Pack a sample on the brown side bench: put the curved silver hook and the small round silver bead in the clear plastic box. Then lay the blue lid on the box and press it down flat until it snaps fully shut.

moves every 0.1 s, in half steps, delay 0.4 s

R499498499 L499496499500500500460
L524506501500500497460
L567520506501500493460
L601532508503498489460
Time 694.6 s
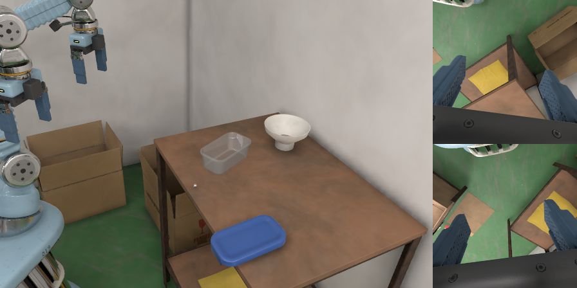C533 R402618442500600500532500595094e346601402 L417618520500600500532500595094e349598505

R497496500 L613534509503498486468
L613534509503498486500
L613534509503498486500
L613534506503498486500
L616534506501500484500
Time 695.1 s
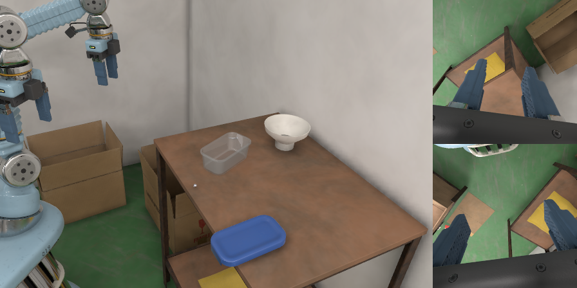C533 R402618442500600500532500595094e346601402 L430623521504600501531498595038e355598509

L616534509501500484500
L613532509501498484500
L613532506503498486500
L616532506504498484500
L615534508504498484500e596558509
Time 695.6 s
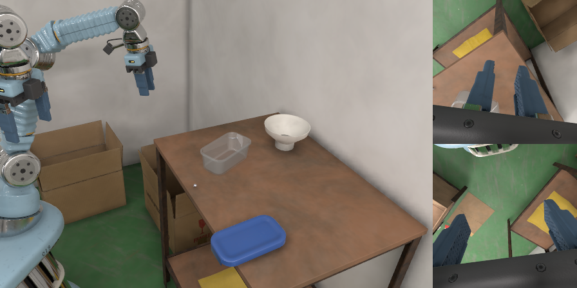C533 R402618442500600500532500595094e346601402 L459632523515599503530493595028e374604524

L615532508504498484500e595560497
L615534508503498486500
L615532508503500486500
L609536508504500484500
L603540508504498482500
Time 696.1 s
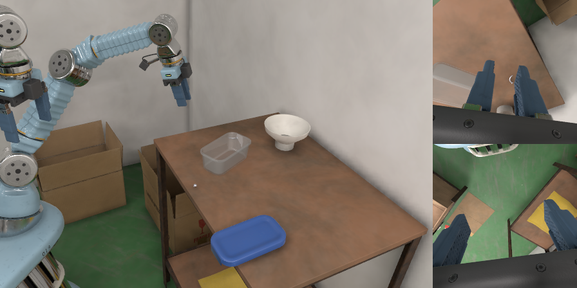C533 R402618442500600500532500595094e346601402 L486641526525597505527488595028e397616531

L595544505505498480500
L589546505504500479500
L565534501504500482500
L533514504
hold
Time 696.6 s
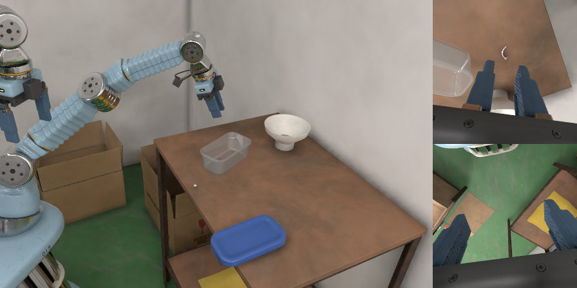C533 R402618442500600500532500595094e346601402 L513651527536593506525484595028e419631522

L500494500
hold
L499500499499498499500
L503510500493486502500
L506522503487474502500
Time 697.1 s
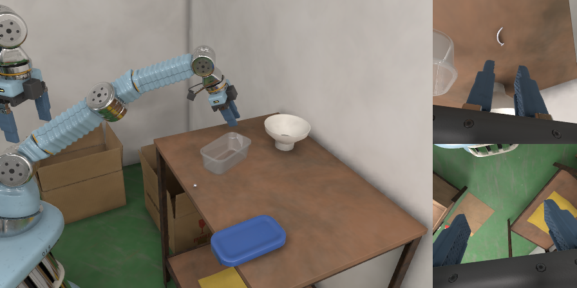C533 R402618442500600500532500595094e346601402 L524657528545589508523480595028e425638519

L510530498483468500500
L507530501483466500500
L508530500483466500500
L508532500484468502500
L504532501486474500500
L500530500490482502500
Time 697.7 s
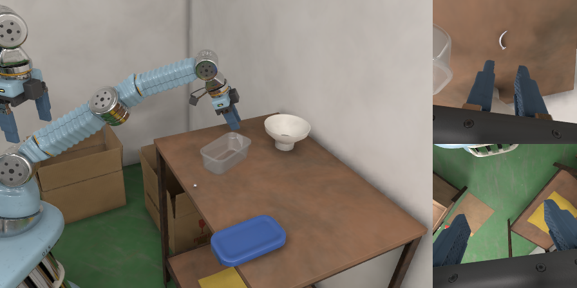C533 R402618442500600500532500595094e346601402 L525661528543590508509487599028e427640518

L496516499
L497504497499498499500
hold
hold
L497496497500500500500
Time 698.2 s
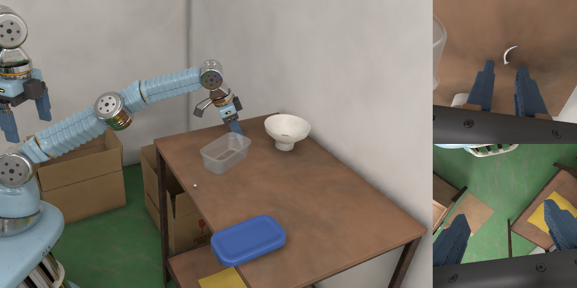C533 R402618442500600500532500595094e346601402 L527670529540591507485499599028e429644518

L499498499
L501502499
hold
L500498500
hold
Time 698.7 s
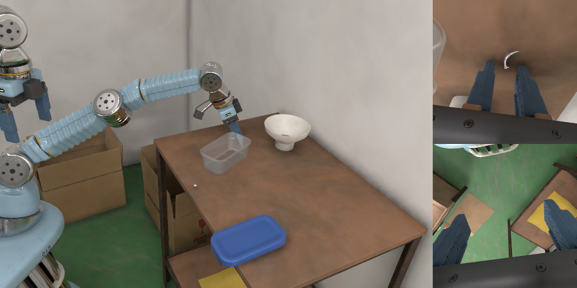C533 R402618442500600500532500595094e346601402 L527671529540591506484500599028e428643520

hold
hold
hold
hold
L494494497
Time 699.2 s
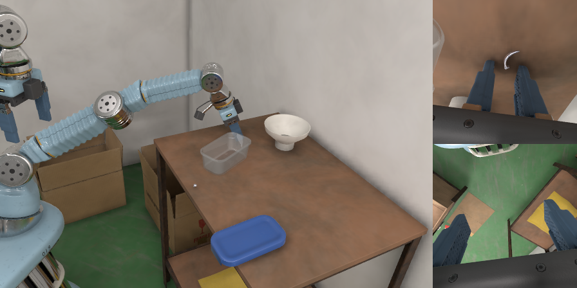C533 R402618442500600500532500595094e346601402 L528671529540591506484500599028e429645519

L494492497
hold
hold
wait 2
L497496500500500500472
hold
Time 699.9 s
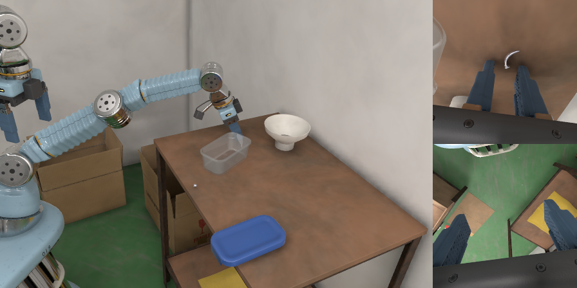C533 R402618442500600500532500595094e346601402 L528671529540591506484500599028e429644519

hold
L497496497
hold
hold
hold
hold
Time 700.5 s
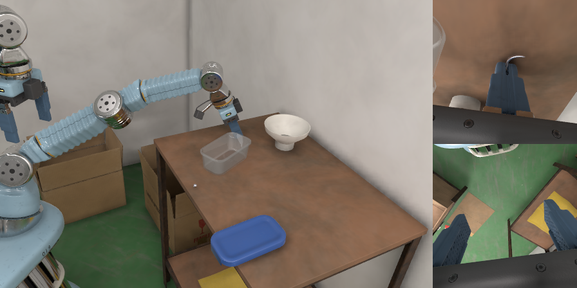C533 R402618442500600500532500595094e346601402 L528670529540591506484500599000e429644519

L487498499
L473498496500500503500
L453498497499500510500
L443498496496500516500e474480533
L438496493496500518500
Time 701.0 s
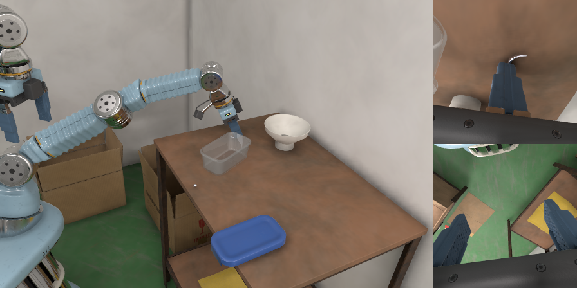C533 R402618442500600500532500595094e346601402 L528670528540591506484500599000e429644519

L436498494496500518500
L438496493496500518500
L439496494498502520500
L450484494500512517500
L463470495503524514500
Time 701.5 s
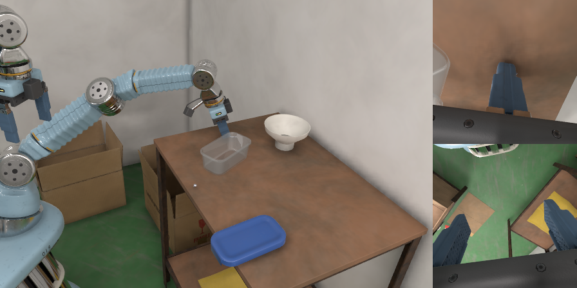C533 R402618442500600500532500595094e346601402 L516671527531595505484500599000e422638528

L473460496503532511500
L480456495505538513500
L483454498505540513500
L486456497506538511500
L489470497504524507500
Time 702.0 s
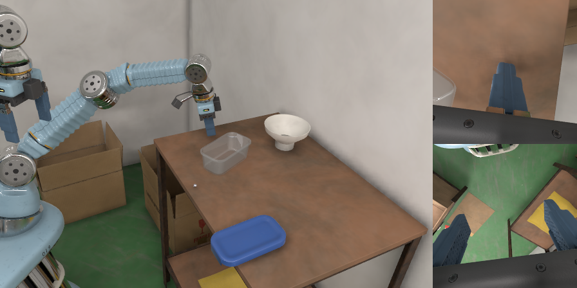C533 R402618442500600500532500595094e346601402 L505668526518598503495498600000e417633530

hold
hold
L497496500
hold
hold
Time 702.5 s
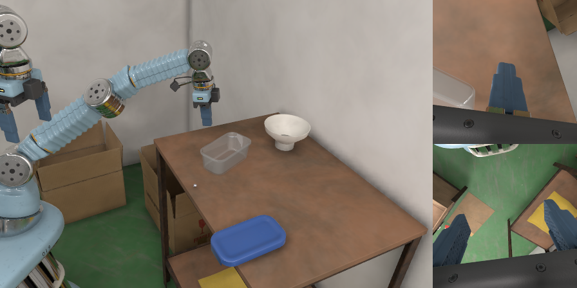C533 R402618442500600500532500595094e346601402 L502659526511599502522496597000e423636521

L518500504498488490515
L541504509497478480500
L555508512497472475500
L555508512497470475500
L555508512497470475500
L555506514497470475500
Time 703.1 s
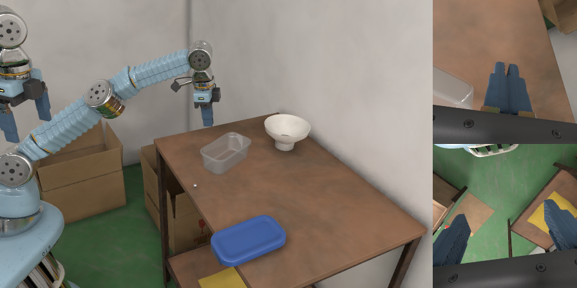C533 R402618442500600500532500595094e346601402 L504660527514599502517495598012e423636520

L555506514497470475500
L553504514495472476500
L534502508497482483500
L514498503500492492500
hold
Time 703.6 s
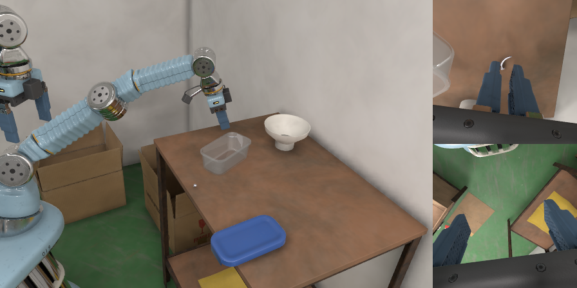C533 R402618442500600500532500595094e346601402 L518662530533594505492497600015e425638521

hold
hold
L517512508500500494500
L533528515500500492500
L531536513501500493500
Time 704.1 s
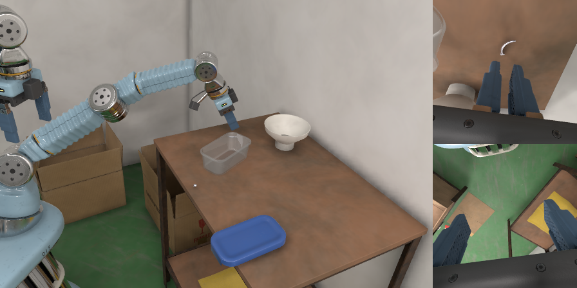C533 R402618442500600500532500595094e346601402 L524663531541591508481500598015e426640521

L519528507
L504514501
L496506499
L484500496
L477496495e472480537
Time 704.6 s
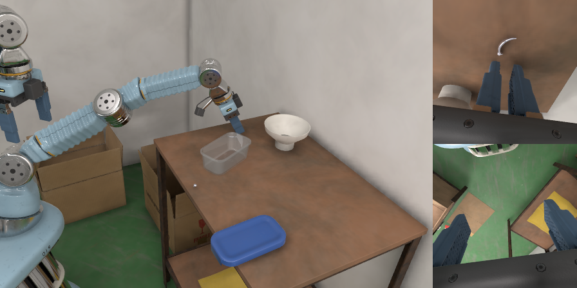C533 R402618442500600500532500595094e346601402 L529669534544589508481500598015e428643521

L467496491499500504500e477482530
L460498490497500511500e483486517
L453496488497500514500e485484513
L450498488496500516500e485484513
L450498488496500516500
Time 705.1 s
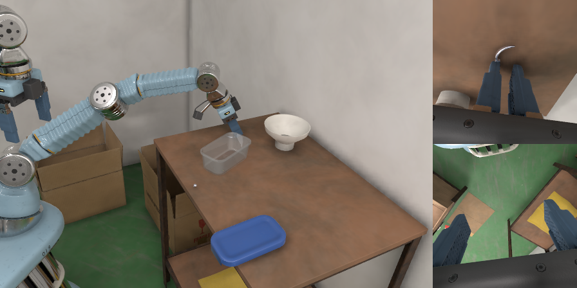C533 R402618442500600500532500595094e346601402 L527671533545589509481500598015e424641526

L450498488496500518500
L449500487496500518500
L452498487496500516500
L459498491499500513500
L467498491499500510500
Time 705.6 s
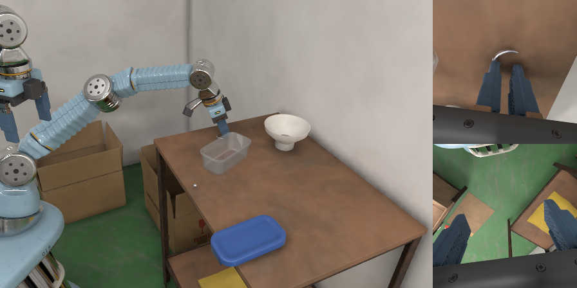C533 R402618442500600500532500595094e346601402 L516671531534594507480500598015e419636531

L480496495
hold
L497496500499500501500
L499498499
hold
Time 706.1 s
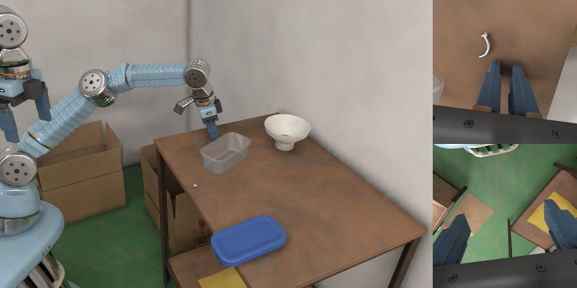C533 R402618442500600500532500595094e346601402 L507672528523597505480500598015e416633532

L497486497500502503513
L494470494499506507500
L487464482499512516500
L472474465498518523500
L467490457498520526500
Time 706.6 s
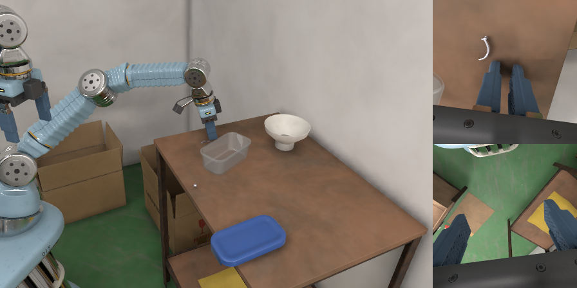C533 R402618442500600500532500595094e346601402 L506672528522597504480500598015e415633533

L468504464498520526500
L477514475499514521500
L488522486500508511500
L494522494
L497518500
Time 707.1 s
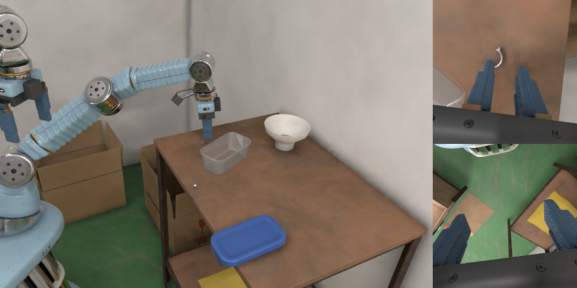C533 R402618442500600500532500595094e346601402 L501667522507600500492500600028e422636525

L497512500
hold
L497498500500500500500
hold
hold
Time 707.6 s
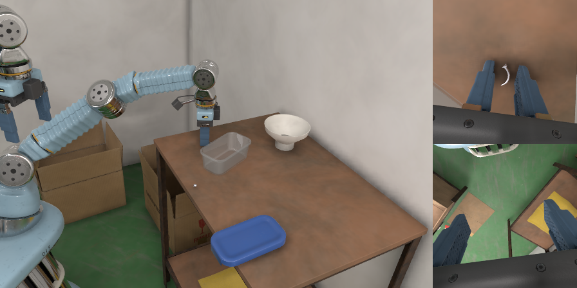C533 R402618442500600500532500595094e346601402 L500673520500600500498500600028e423638524

hold
hold
L499502499
L499504499
L499506499
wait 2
L499506499500500500472
L499504499
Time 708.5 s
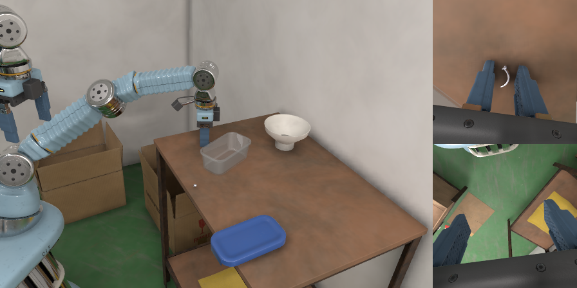C533 R402618442500600500532500595094e346601402 L500673520500600500498500600028e423638524

hold
hold
hold
hold
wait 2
L503466486501512493500
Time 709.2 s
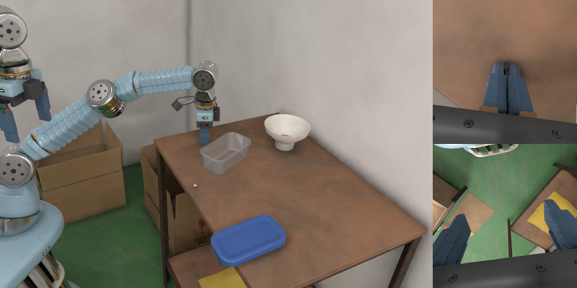C533 R402618442500600500532500595094e346601403 L499673520500600500498500600006e423638524

L508430472503524486500
L510402457505532480500
L510408452505532480500
L512430447504532482500
L514452445500534483500
L516470443500534486500
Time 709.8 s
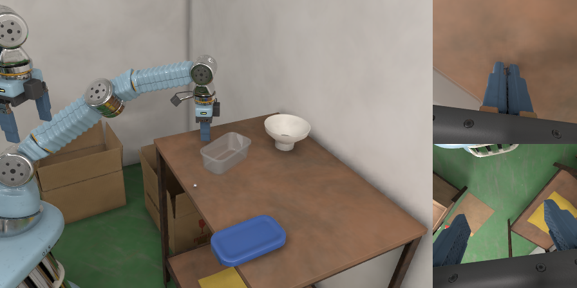C533 R402618442500600500532500595094e346601403 L501665516506600501508499600006e423636522

L517480439498536487500
L517488433497536489500
L517492433497536489500
L517494430498536487500e510508487
L517494436498532487500
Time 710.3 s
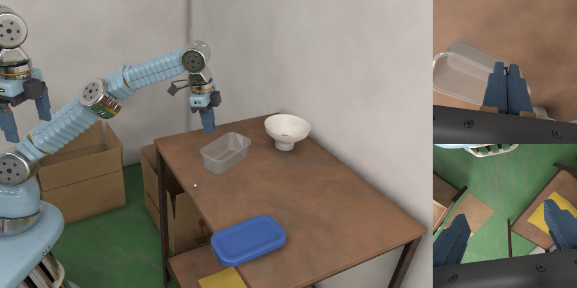C533 R402618442500600500532500595094e346601403 L504652504520598498535494593006e423632513

L510496457497520492500
hold
L497496497499502499500
hold
hold
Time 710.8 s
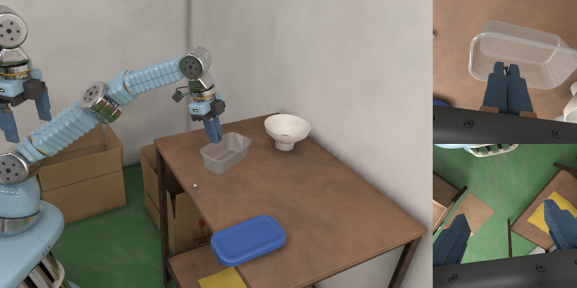C533 R402618442500600500532500595094e346601402 L509651488527596490560491580006e424633508

hold
L500528500507500507500
L500560500514500514500
L503580500517498519500
L500574500514498517500
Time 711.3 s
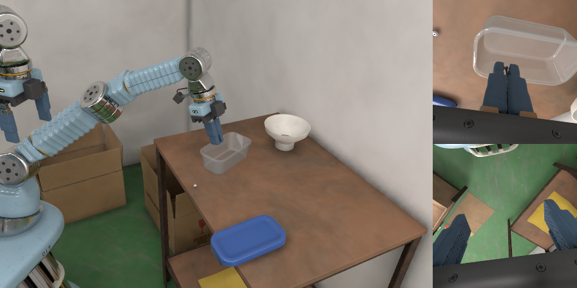C533 R402618442500600500532500595094e346601402 L509651487528595488561492579006e424633509

L501560499510498513500
L501540501504500507500
L500520500502500504500
hold
hold
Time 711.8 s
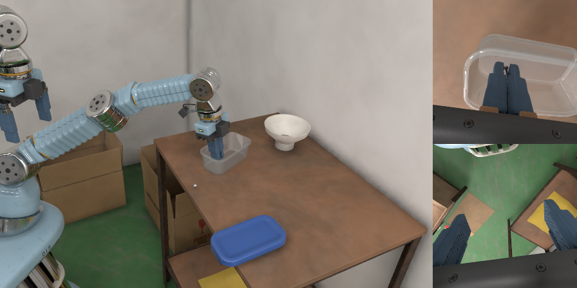C533 R402618442500600500532500595094e346601403 L510666487516599499562491578006e428638505

hold
L499496499500500500518
hold
hold
hold
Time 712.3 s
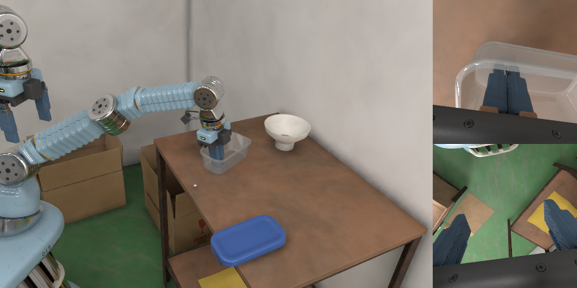C533 R402618442500600500532500595094e346601402 L511671487514599500562491578006e430641505

L496496499
hold
hold
hold
L494456500500500492500
L490414499498500484500
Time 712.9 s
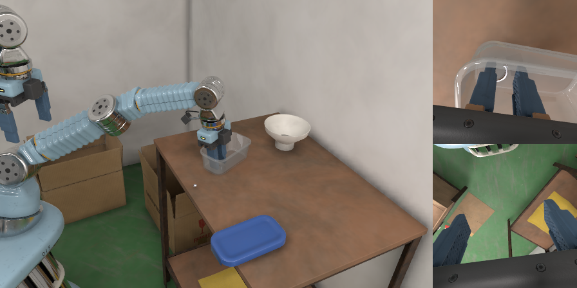C533 R402618442500600500532500595094e346601402 L511671487513599500562492578024e430641504

L483388495498500479500
L477398483500498483500
L464432457498492496500
L449466429495486511500
L443500415495484523500
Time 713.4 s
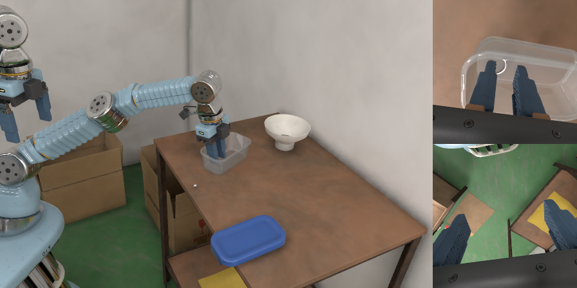C533 R402618442500600500532500595094e346601402 L510663487518598500561489578024e428637505

L445520416496486527500
L453540425499492527500
L462548439502496524500
L477534464503500517500
L490514485
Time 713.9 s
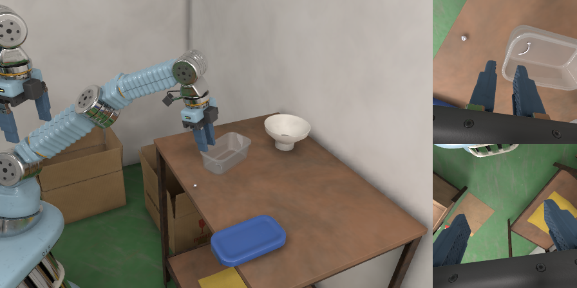C533 R402618442500600500532500595094e346601403 L501650475518598498555491583024e424631497

hold
L497498500
hold
hold
L501520499e509508520
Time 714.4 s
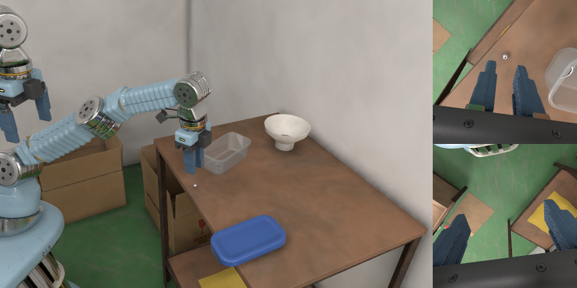C533 R402618442500600500532500595094e346601403 L494658463502600500553499585024e426635489

L504542496500498500500e512512537
L507556496500498503500
L504552496
L501544496
L499530499
L497514500
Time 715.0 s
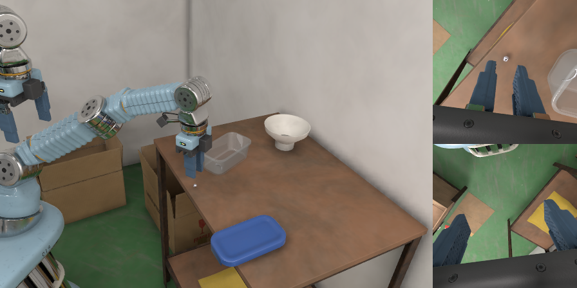C533 R402618442500600500532500595094e346601403 L494663463501600500552499585024e427636493

L497504500
hold
hold
hold
L499496499500500500476
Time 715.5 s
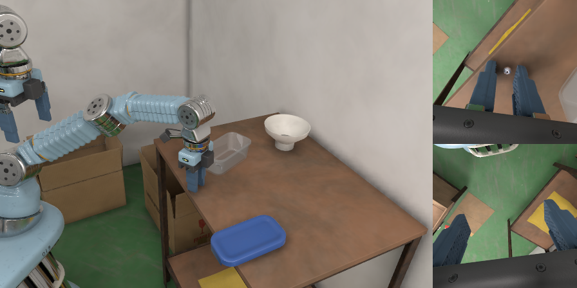C533 R402618442500600500532500595094e346601403 L495673462500600500552500585024e428638499

hold
hold
hold
L497496500
hold
hold
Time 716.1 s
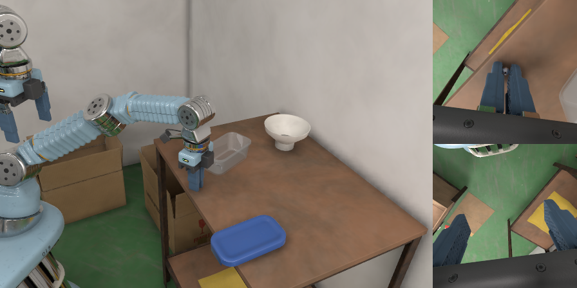C533 R402618442500600500532500595094e346601403 L495673462500600500552500585009e429638499

hold
L506460514498500493500
L516424529497500483500
L524404545497500477500
L528412552495500476500
L534432563494500477500
L541448576491500475500
L546470585490500476500
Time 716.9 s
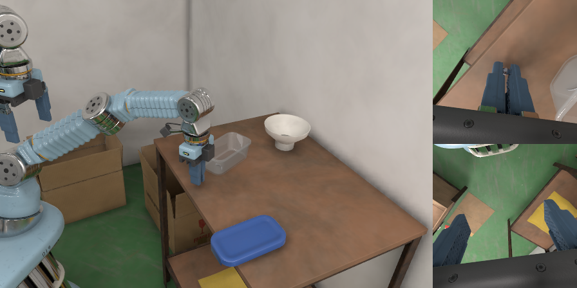C533 R402618442500600500532500595094e346601403 L497666465504600499552499585008e427636499

L548484588490500476500
L549492591488500478500
L546492585490500479500
L529492556494500486500
hold
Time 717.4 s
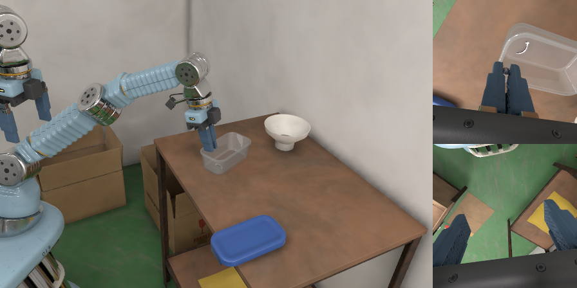C533 R402618442500600500532500595094e346601403 L506652481524597492551494586008e424632505

L500496500
hold
hold
L503528497502500507500
L508560494503502511500e525534497
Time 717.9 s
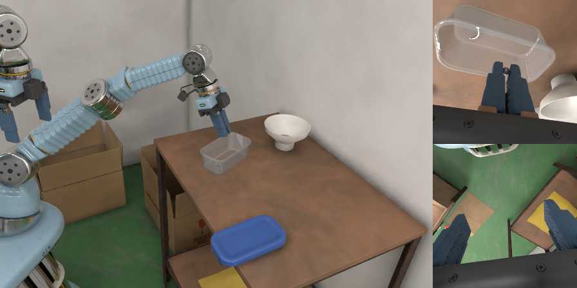C533 R402618442500600500532500595094e346601402 L515651497536592486551493586008e423633514

L514580491506502514500
L513576493506500514500
L507558493504500510500
L504540496503500506500
L501520499
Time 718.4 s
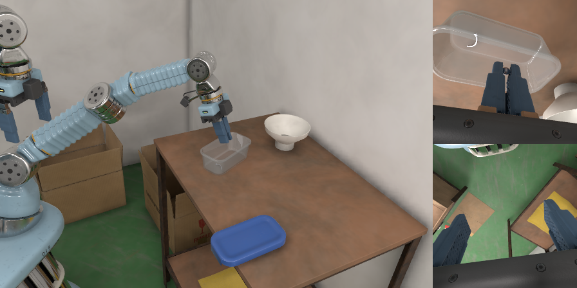C533 R402618442500600500532500595094e346601403 L517658497532594487552494585008e425636513

hold
hold
hold
L497496500500500500536
hold
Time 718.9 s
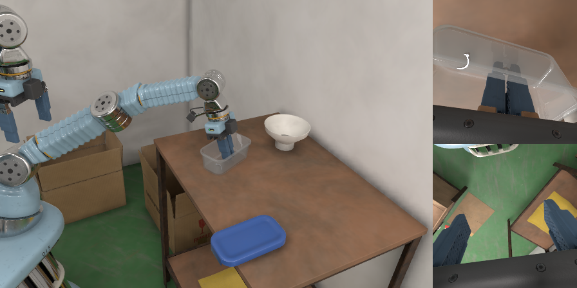C533 R402618442500600500532500595094e346601403 L519670496526596490552495585008e429642512

hold
hold
hold
hold
hold
hold
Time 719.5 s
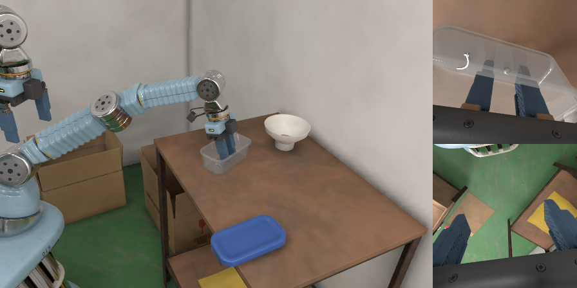C533 R402618442500600500532500595094e346601403 L519670496526596490552495585037e429642512

hold
hold
hold
hold
hold
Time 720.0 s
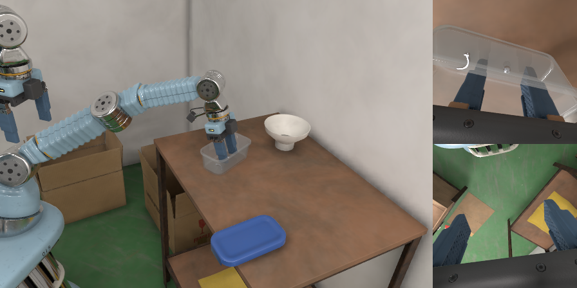C533 R402618442500600500532500595094e346601403 L519670496526596490552495585044e429642512

hold
hold
L489452503498500493500
L480408503495500487500
L473384496495500482500
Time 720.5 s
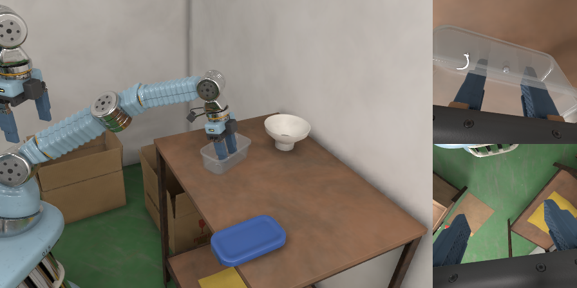C533 R402618442500600500532500595094e346601403 L519670496526596490552495585044e429642512

L474398478500502480500
L476438447511504480500
L478478413521508481500e470464505
L479504392528508482500e480472489
L479508389528508482500e489478471
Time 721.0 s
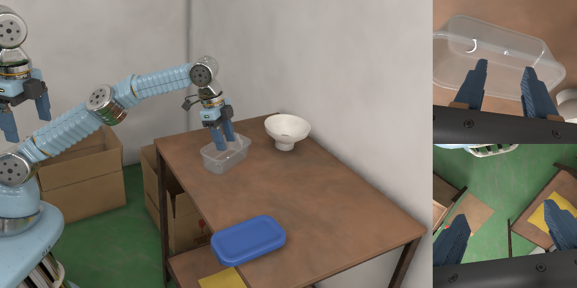C533 R402618442500600500532500595094e346601402 L516657496532594488552494585044e425636513

L479506389528508482500e495482456
L478508390528508482500e502490446
L479508389528508482500
L479508389528508482500
L479506389528508482500
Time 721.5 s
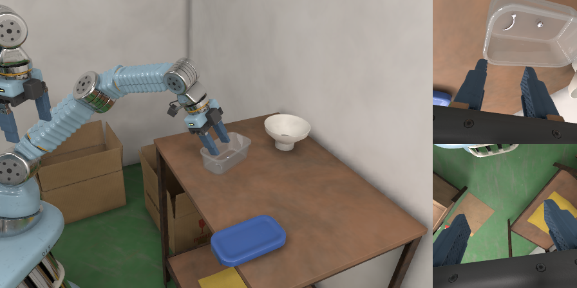C533 R402618442500600500532500595094e346601402 L511651476546589501553471580044e418627512

L479506389528508482500
L481506387529508481500
L481506387529508481500e505526399
L479506386528508482500e502534394
L479506389528508482500e495538390
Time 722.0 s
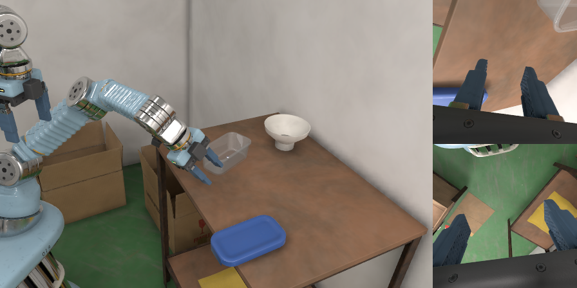C533 R402618442500600500532500595094e346601403 L507654450559579517552446566044e419625497

L478506387529508481500e485544383
L479508389529508481500
L484518398529508481500
L491530414531510480500
L505552452529510481500
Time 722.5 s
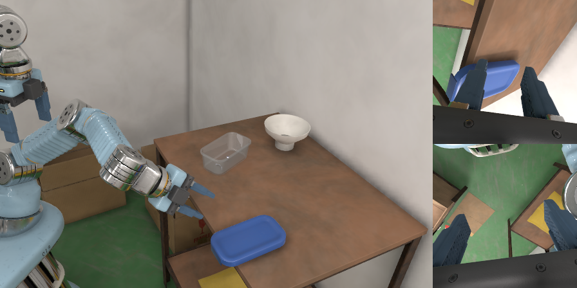C533 R402618442500600500532500595094e346601403 L502656422571563530547425547044e419631472

L515566484527508484500
L516548504517504488500
L506522503
hold
hold
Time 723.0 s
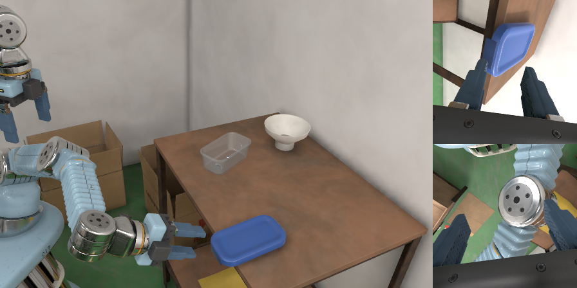C533 R402618441500600500532500595094e346601403 L499663400582542538536409523044e414644448

hold
hold
hold
L502496504
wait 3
L520506511501500501500
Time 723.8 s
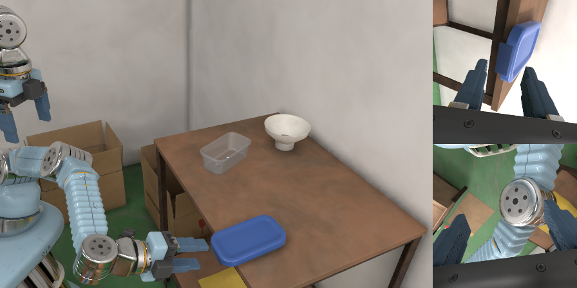C533 R402618441500600500532500595094e346601402 L501670400585535539532406515044e415646448

L543514519500498503500
L550518523500498503500
L536512518
L520504511
hold
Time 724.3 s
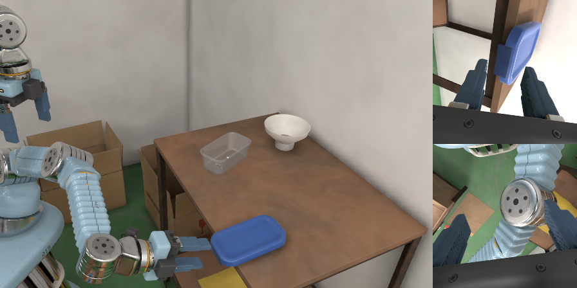C533 R402618442500600500532500595094e346601403 L504670401585535540532407515044e416646448

hold
L497496500
hold
hold
hold
L497498500
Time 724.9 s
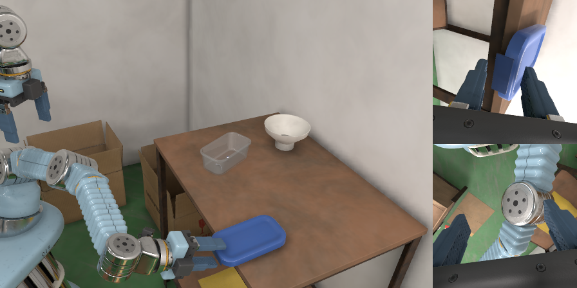C533 R402618442500600500532500595094e346601403 L511673404584536540533407515044e418651448

hold
hold
hold
L497496500500500500460
L499496501500500500460
L499496501500500500461
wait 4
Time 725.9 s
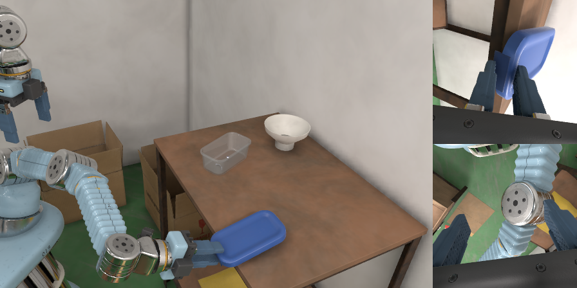C533 R402618442500600500532500595094e346601403 L511673404584536540533407515018e418651448

hold
L499494501
L500490500
L500488500
L500488503
L500488503
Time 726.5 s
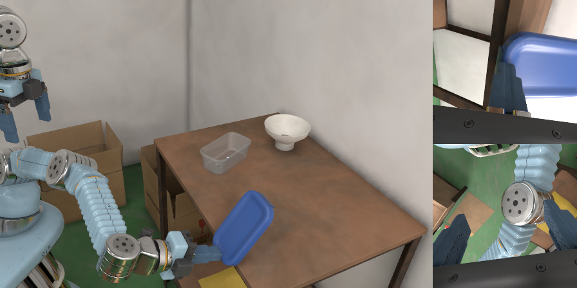C533 R402618441500600500532500595094e346601403 L511673404584536540533407515000e418651448

L500486503
L500486500
L499486501
L499486501
L500486503
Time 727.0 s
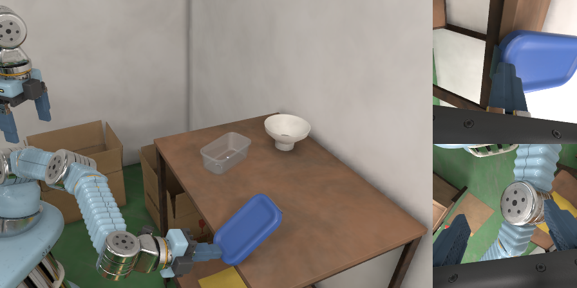C533 R402618442500600500532500595094e346601403 L511671404584536540533407515000e418651448

hold
hold
hold
L493498499500500500540
L489502497499502499540
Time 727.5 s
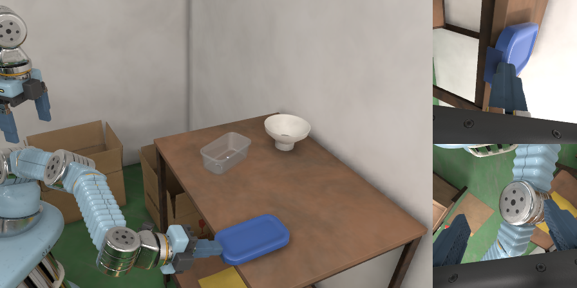C533 R402618442500600500532500595094e346601403 L511668404584537540533407515000e417651447

L487508496500502497540
L492512500500502497529
L496508502500500500500
L502502504
L509502505
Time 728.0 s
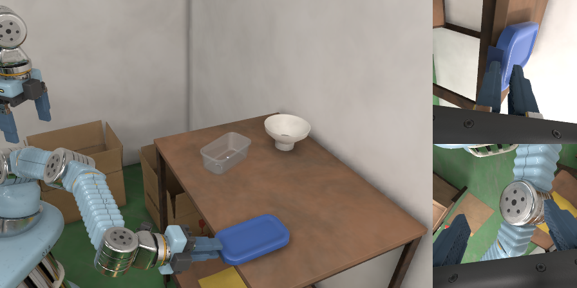C533 R402618441500600500532500595094e346601403 L510669404584536539533407515022e417650447

L514504508
L516504510
L514502508
hold
L503498503
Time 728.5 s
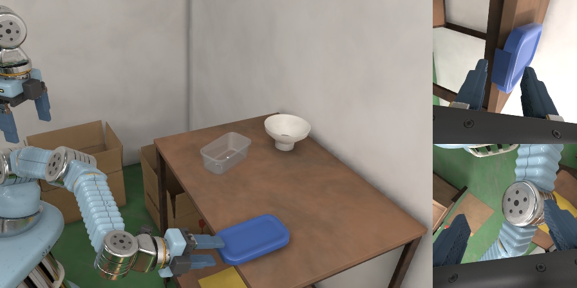C533 R402618441500600500532500595094e346601403 L510671404585536539533407515044e418649449

hold
hold
L500498500
L501498501
hold
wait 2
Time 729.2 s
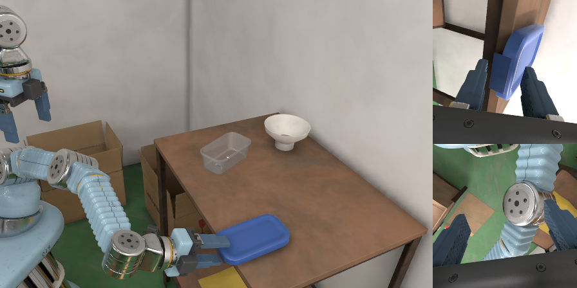C533 R402618442500600500532500595094e346601403 L513672405585536539533407515044e418651449

L499496501500500500460
L499498501500500500460
L497498500500500500460e504508504
hold
hold
hold
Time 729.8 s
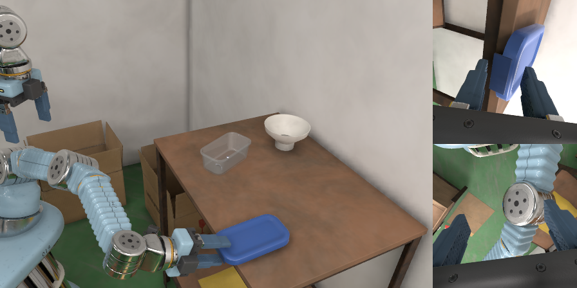C533 R402618442500600500532500595094e346601403 L514672405585536539533407515042e419651448

L496460527499496501500
L493422551497490503500
L490398571496486504500
L489408572496486504500
L488422585496484504500
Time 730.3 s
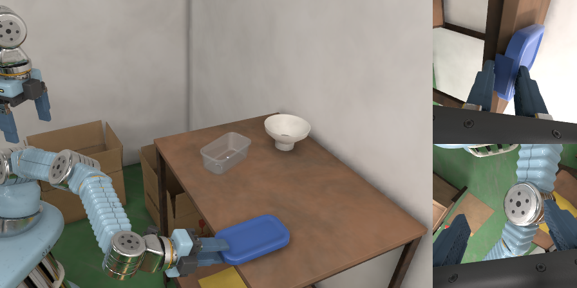C533 R402618442500600500532500595094e346601403 L513673405585536539532407515028e419652449

L486438598496482504500
L485458611496480504500
L484476615496478507500e507460579
L484484621496478507500e507464582
L483488619496478507500e502468579
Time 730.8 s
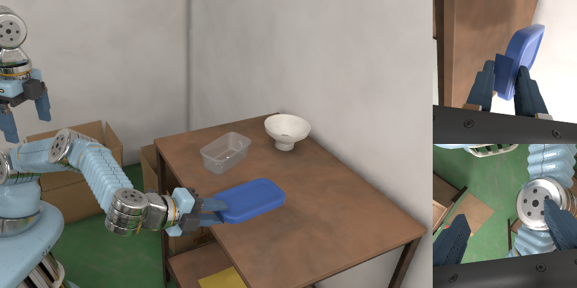C533 R402618441500600500532500595094e346601403 L512653421579539546534408521028e418640458

L483488619494480506500e496468576
L483488616493480507500
L484490618495480509500
L484494612496480507500
L489504592499486501500
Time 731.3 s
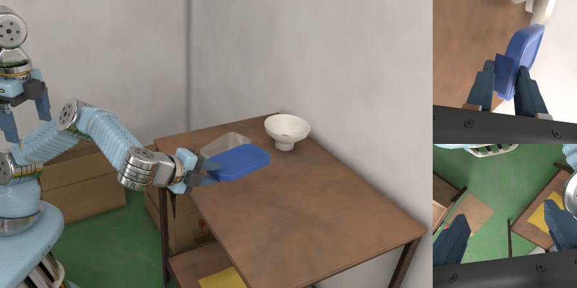C533 R402618442500600500532500595094e346600402 L508647449568545557534411530028e419628478

L493512565501492499500
L496510533
hold
L497496500
hold
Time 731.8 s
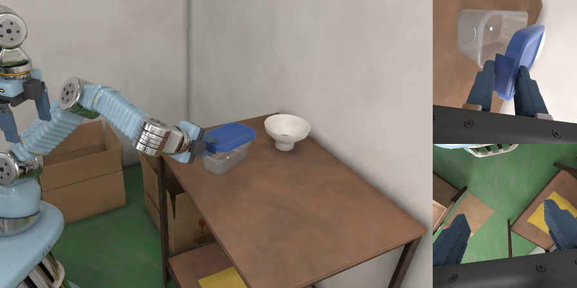C533 R402618442500600500532500595094e346601403 L505647476557550565533414539028e415622495

hold
L500504497499500499500
L503512494
L501516496
L498514496
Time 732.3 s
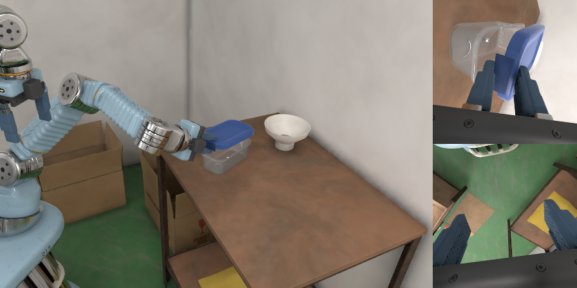C533 R402618442500600500532500595094e346601403 L505648481556550566532413538028e414621497

L494510494501500499500
L491508492503500497500
L493512493506500494500
L494516494510500493500
L497516497508500494500
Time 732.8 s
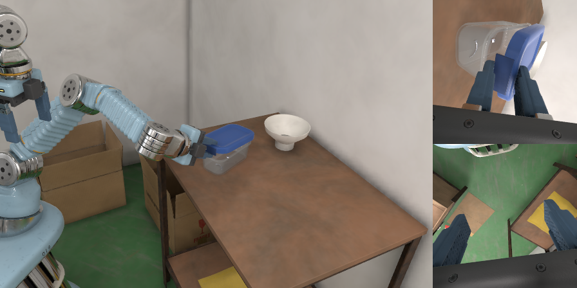C533 R402618442500600500532500595094e346601403 L505652480556550566531413539028e415621497

L500512500506500494500
L500514503504500496500e510510504
L499514501504500496500
L497508500
hold
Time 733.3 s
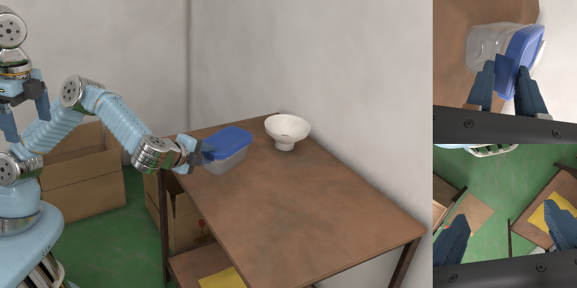C533 R402618442500600500532500595094e346601403 L504656478558543569527410533028e416622496

hold
hold
L500504500497500500516
hold
hold
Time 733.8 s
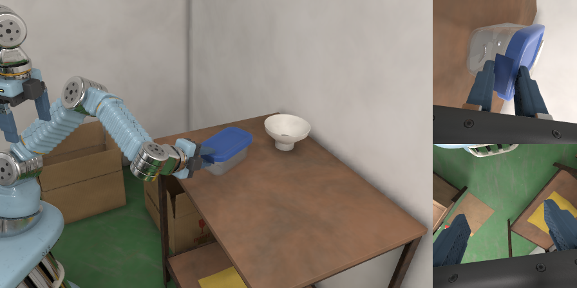C533 R402618442500600500532500595094e346601403 L504658479560539570525408531028e417623497

hold
hold
hold
L497494497
L484486482
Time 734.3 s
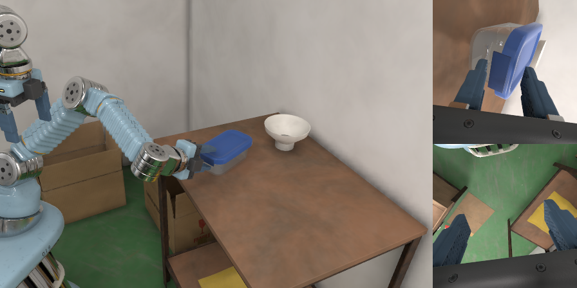C533 R402618442500600500532500595094e346601403 L504659479560540570525408532044e417623497

L472478468
L474480472
L487490488
hold
hold
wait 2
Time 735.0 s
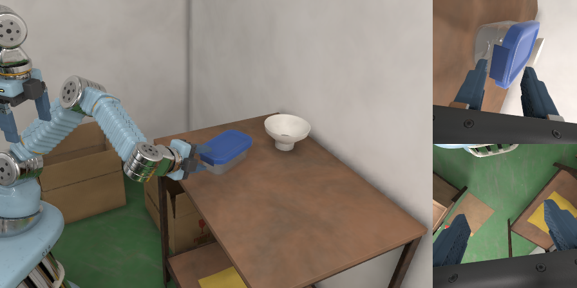C533 R402618442500600500532500595094e346601403 L501656474560540569525408532044e415622495

hold
L499496499
hold
hold
L499496499
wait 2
L496462496490504510460
L496430496481508520460
L502424504474510527460
L513452518474510527473
L529480536474512527500
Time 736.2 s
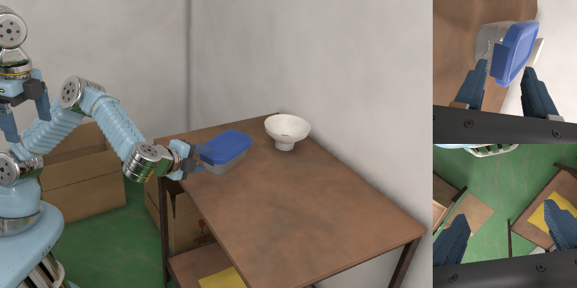C533 R402618442500600500532500595094e346601403 L501656474559541569526409532044e416622495

L538498547474512527500
L542508554474512527500
L544512553474510525500
L544514553475510523500
L539520549479508522500
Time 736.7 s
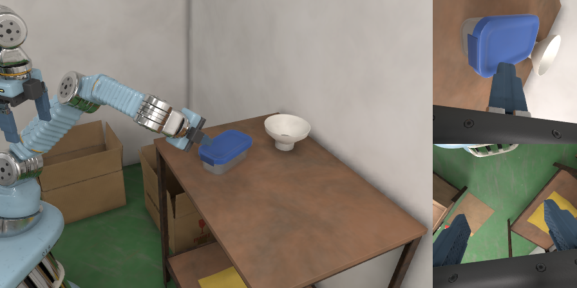C533 R402618442500600500532500595094e346601403 L504644478552567553548426547000e414620498

L529532539486506514500
L522540529
L512536517
L503526506
L499522499
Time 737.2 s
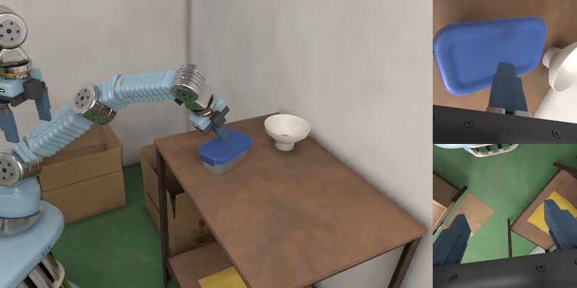C533 R402618442500600500532500595094e346601403 L515649491539586533566449555000e422629498

L497520500e500504523
L499522499
L497514500
L499494499
L497470497
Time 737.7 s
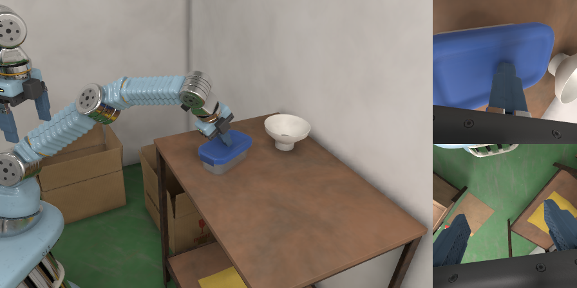C533 R402618442500600500532500595094e346601403 L517656494539586532566449555000e424631502

L491450492
L484442488
L487460488
hold
hold
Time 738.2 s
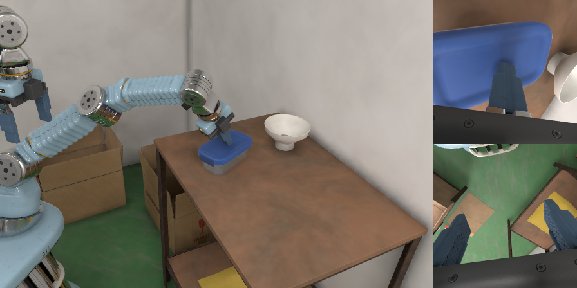C533 R402618442500600500532500595094e346601402 L517654494539587532567450555000e424632501

hold
L481492479508496491540
L464488460517494483540
L448486444524492475537
L444486440525490474500
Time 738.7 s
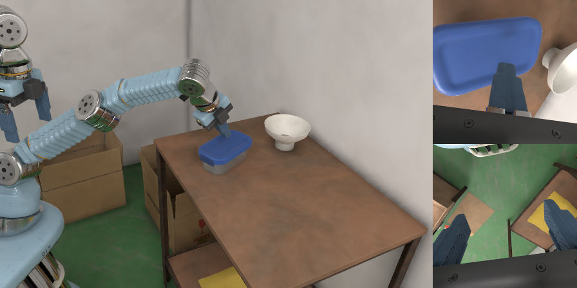C533 R402618442500600500532500595094e346601403 L516648492539587532567450555000e425633495

L445490439526488473500
L446492440526490473500e480480481
L457510453528490474500
L474534472528488474500
L493556493526488475500
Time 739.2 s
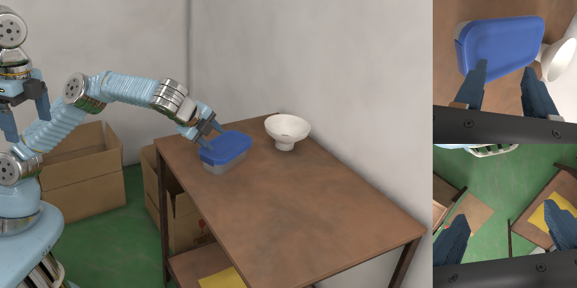C533 R402618442500600500532500595094e346601402 L506646481550573547553432550045e416622501

L504560507521492478500
L512550520515494484500
L519534526
L517518525
L510506515
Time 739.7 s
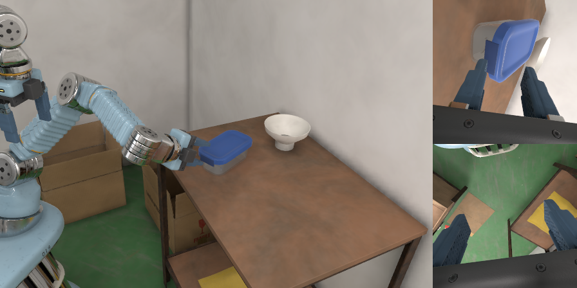C533 R402618442500600500532500595094e346601403 L500653474558547566531412535045e414620496

hold
hold
L500496500
L502494504
hold
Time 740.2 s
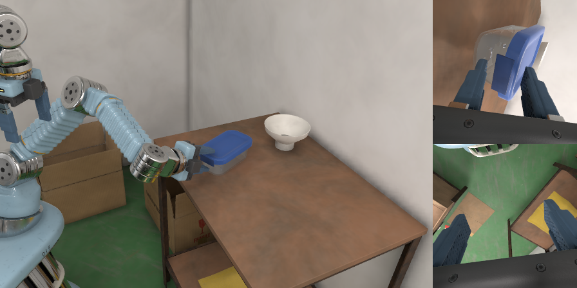C533 R402618442500600500532500595094e346601403 L503660479559541570526409532045e416623497

hold
L499496499
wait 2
L497496500500500500460
L497496500500500500460
L499496499500500500465
hold
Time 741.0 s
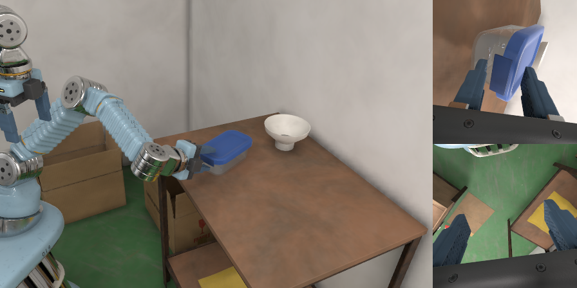C533 R402618442500600500532500595094e346601403 L504660479559541569526409532045e416623497

hold
hold
L497492500
L497486500
L497484500
hold
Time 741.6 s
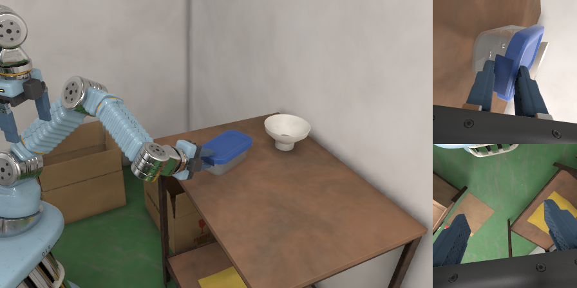C533 R402618442500600500532500595094e346601403 L504660479559542570527409532028e416623497

hold
L499494499501500499500
hold
hold
hold
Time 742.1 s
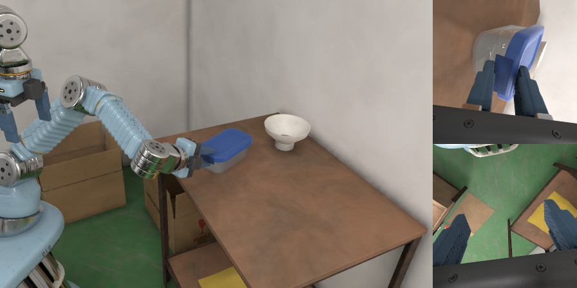C533 R402618442500600500532500595094e346601403 L504658479559542569527409532028e416622497

L499502501
L499510501
hold
L499502499
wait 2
L499496499500500500534
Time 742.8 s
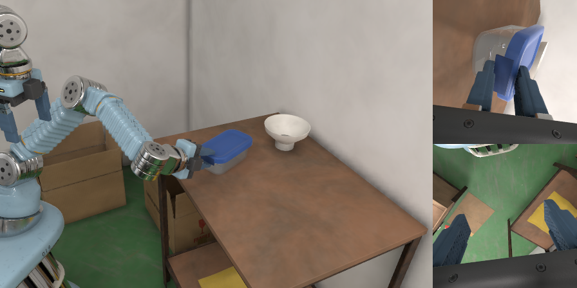C533 R402618442500600500532500595094e346601403 L504660479559542569527409532028e416622497

hold
hold
L497498500
hold
hold
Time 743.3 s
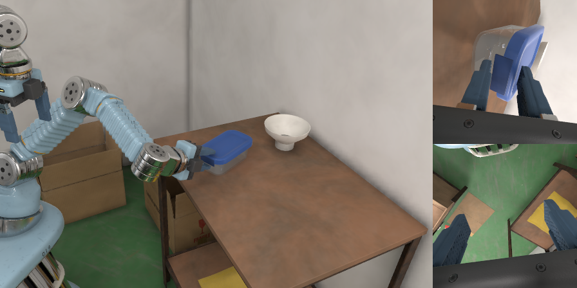C533 R402618442500600500532500595094e346601403 L504660479559541570526409532042e416623497

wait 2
L488488489
L471476469
L454458456
L447442457e481482488
L443430467e476478493
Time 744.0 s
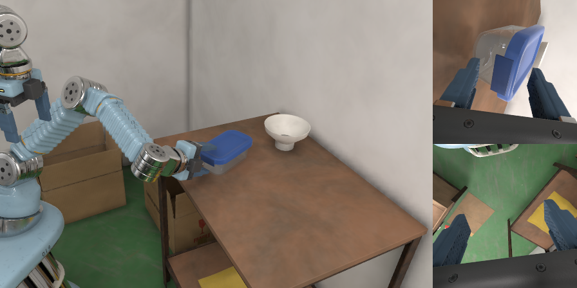C533 R402618442500600500532500595094e346601403 L504660479559541570526409532062e416623497

L441422474e473476496
L453434483
L474462492
hold
hold
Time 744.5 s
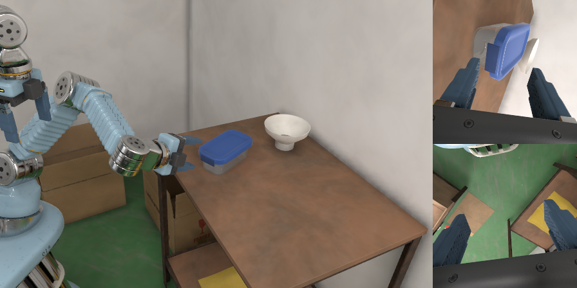C533 R402618442500600500532500595094e346601403 L493648470559541569526409532062e412619494

hold
hold
hold
hold
hold
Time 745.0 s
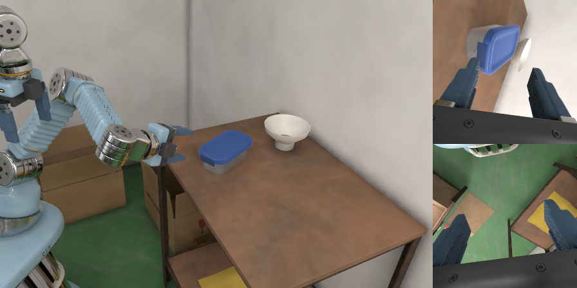C533 R402618442500600500532500595094e346601402 L488642469559541570526409532062e409616494

hold
hold
hold
hold
hold
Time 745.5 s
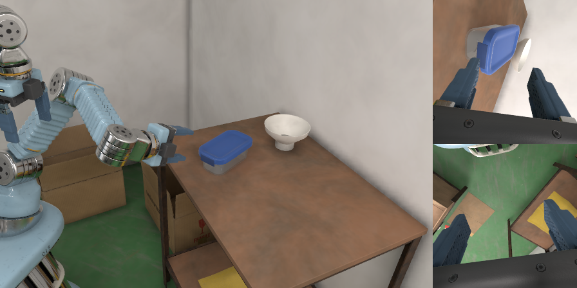C533 R402618442500600500532500595094e346601402 L488642469559541570526409532062e409616494

done
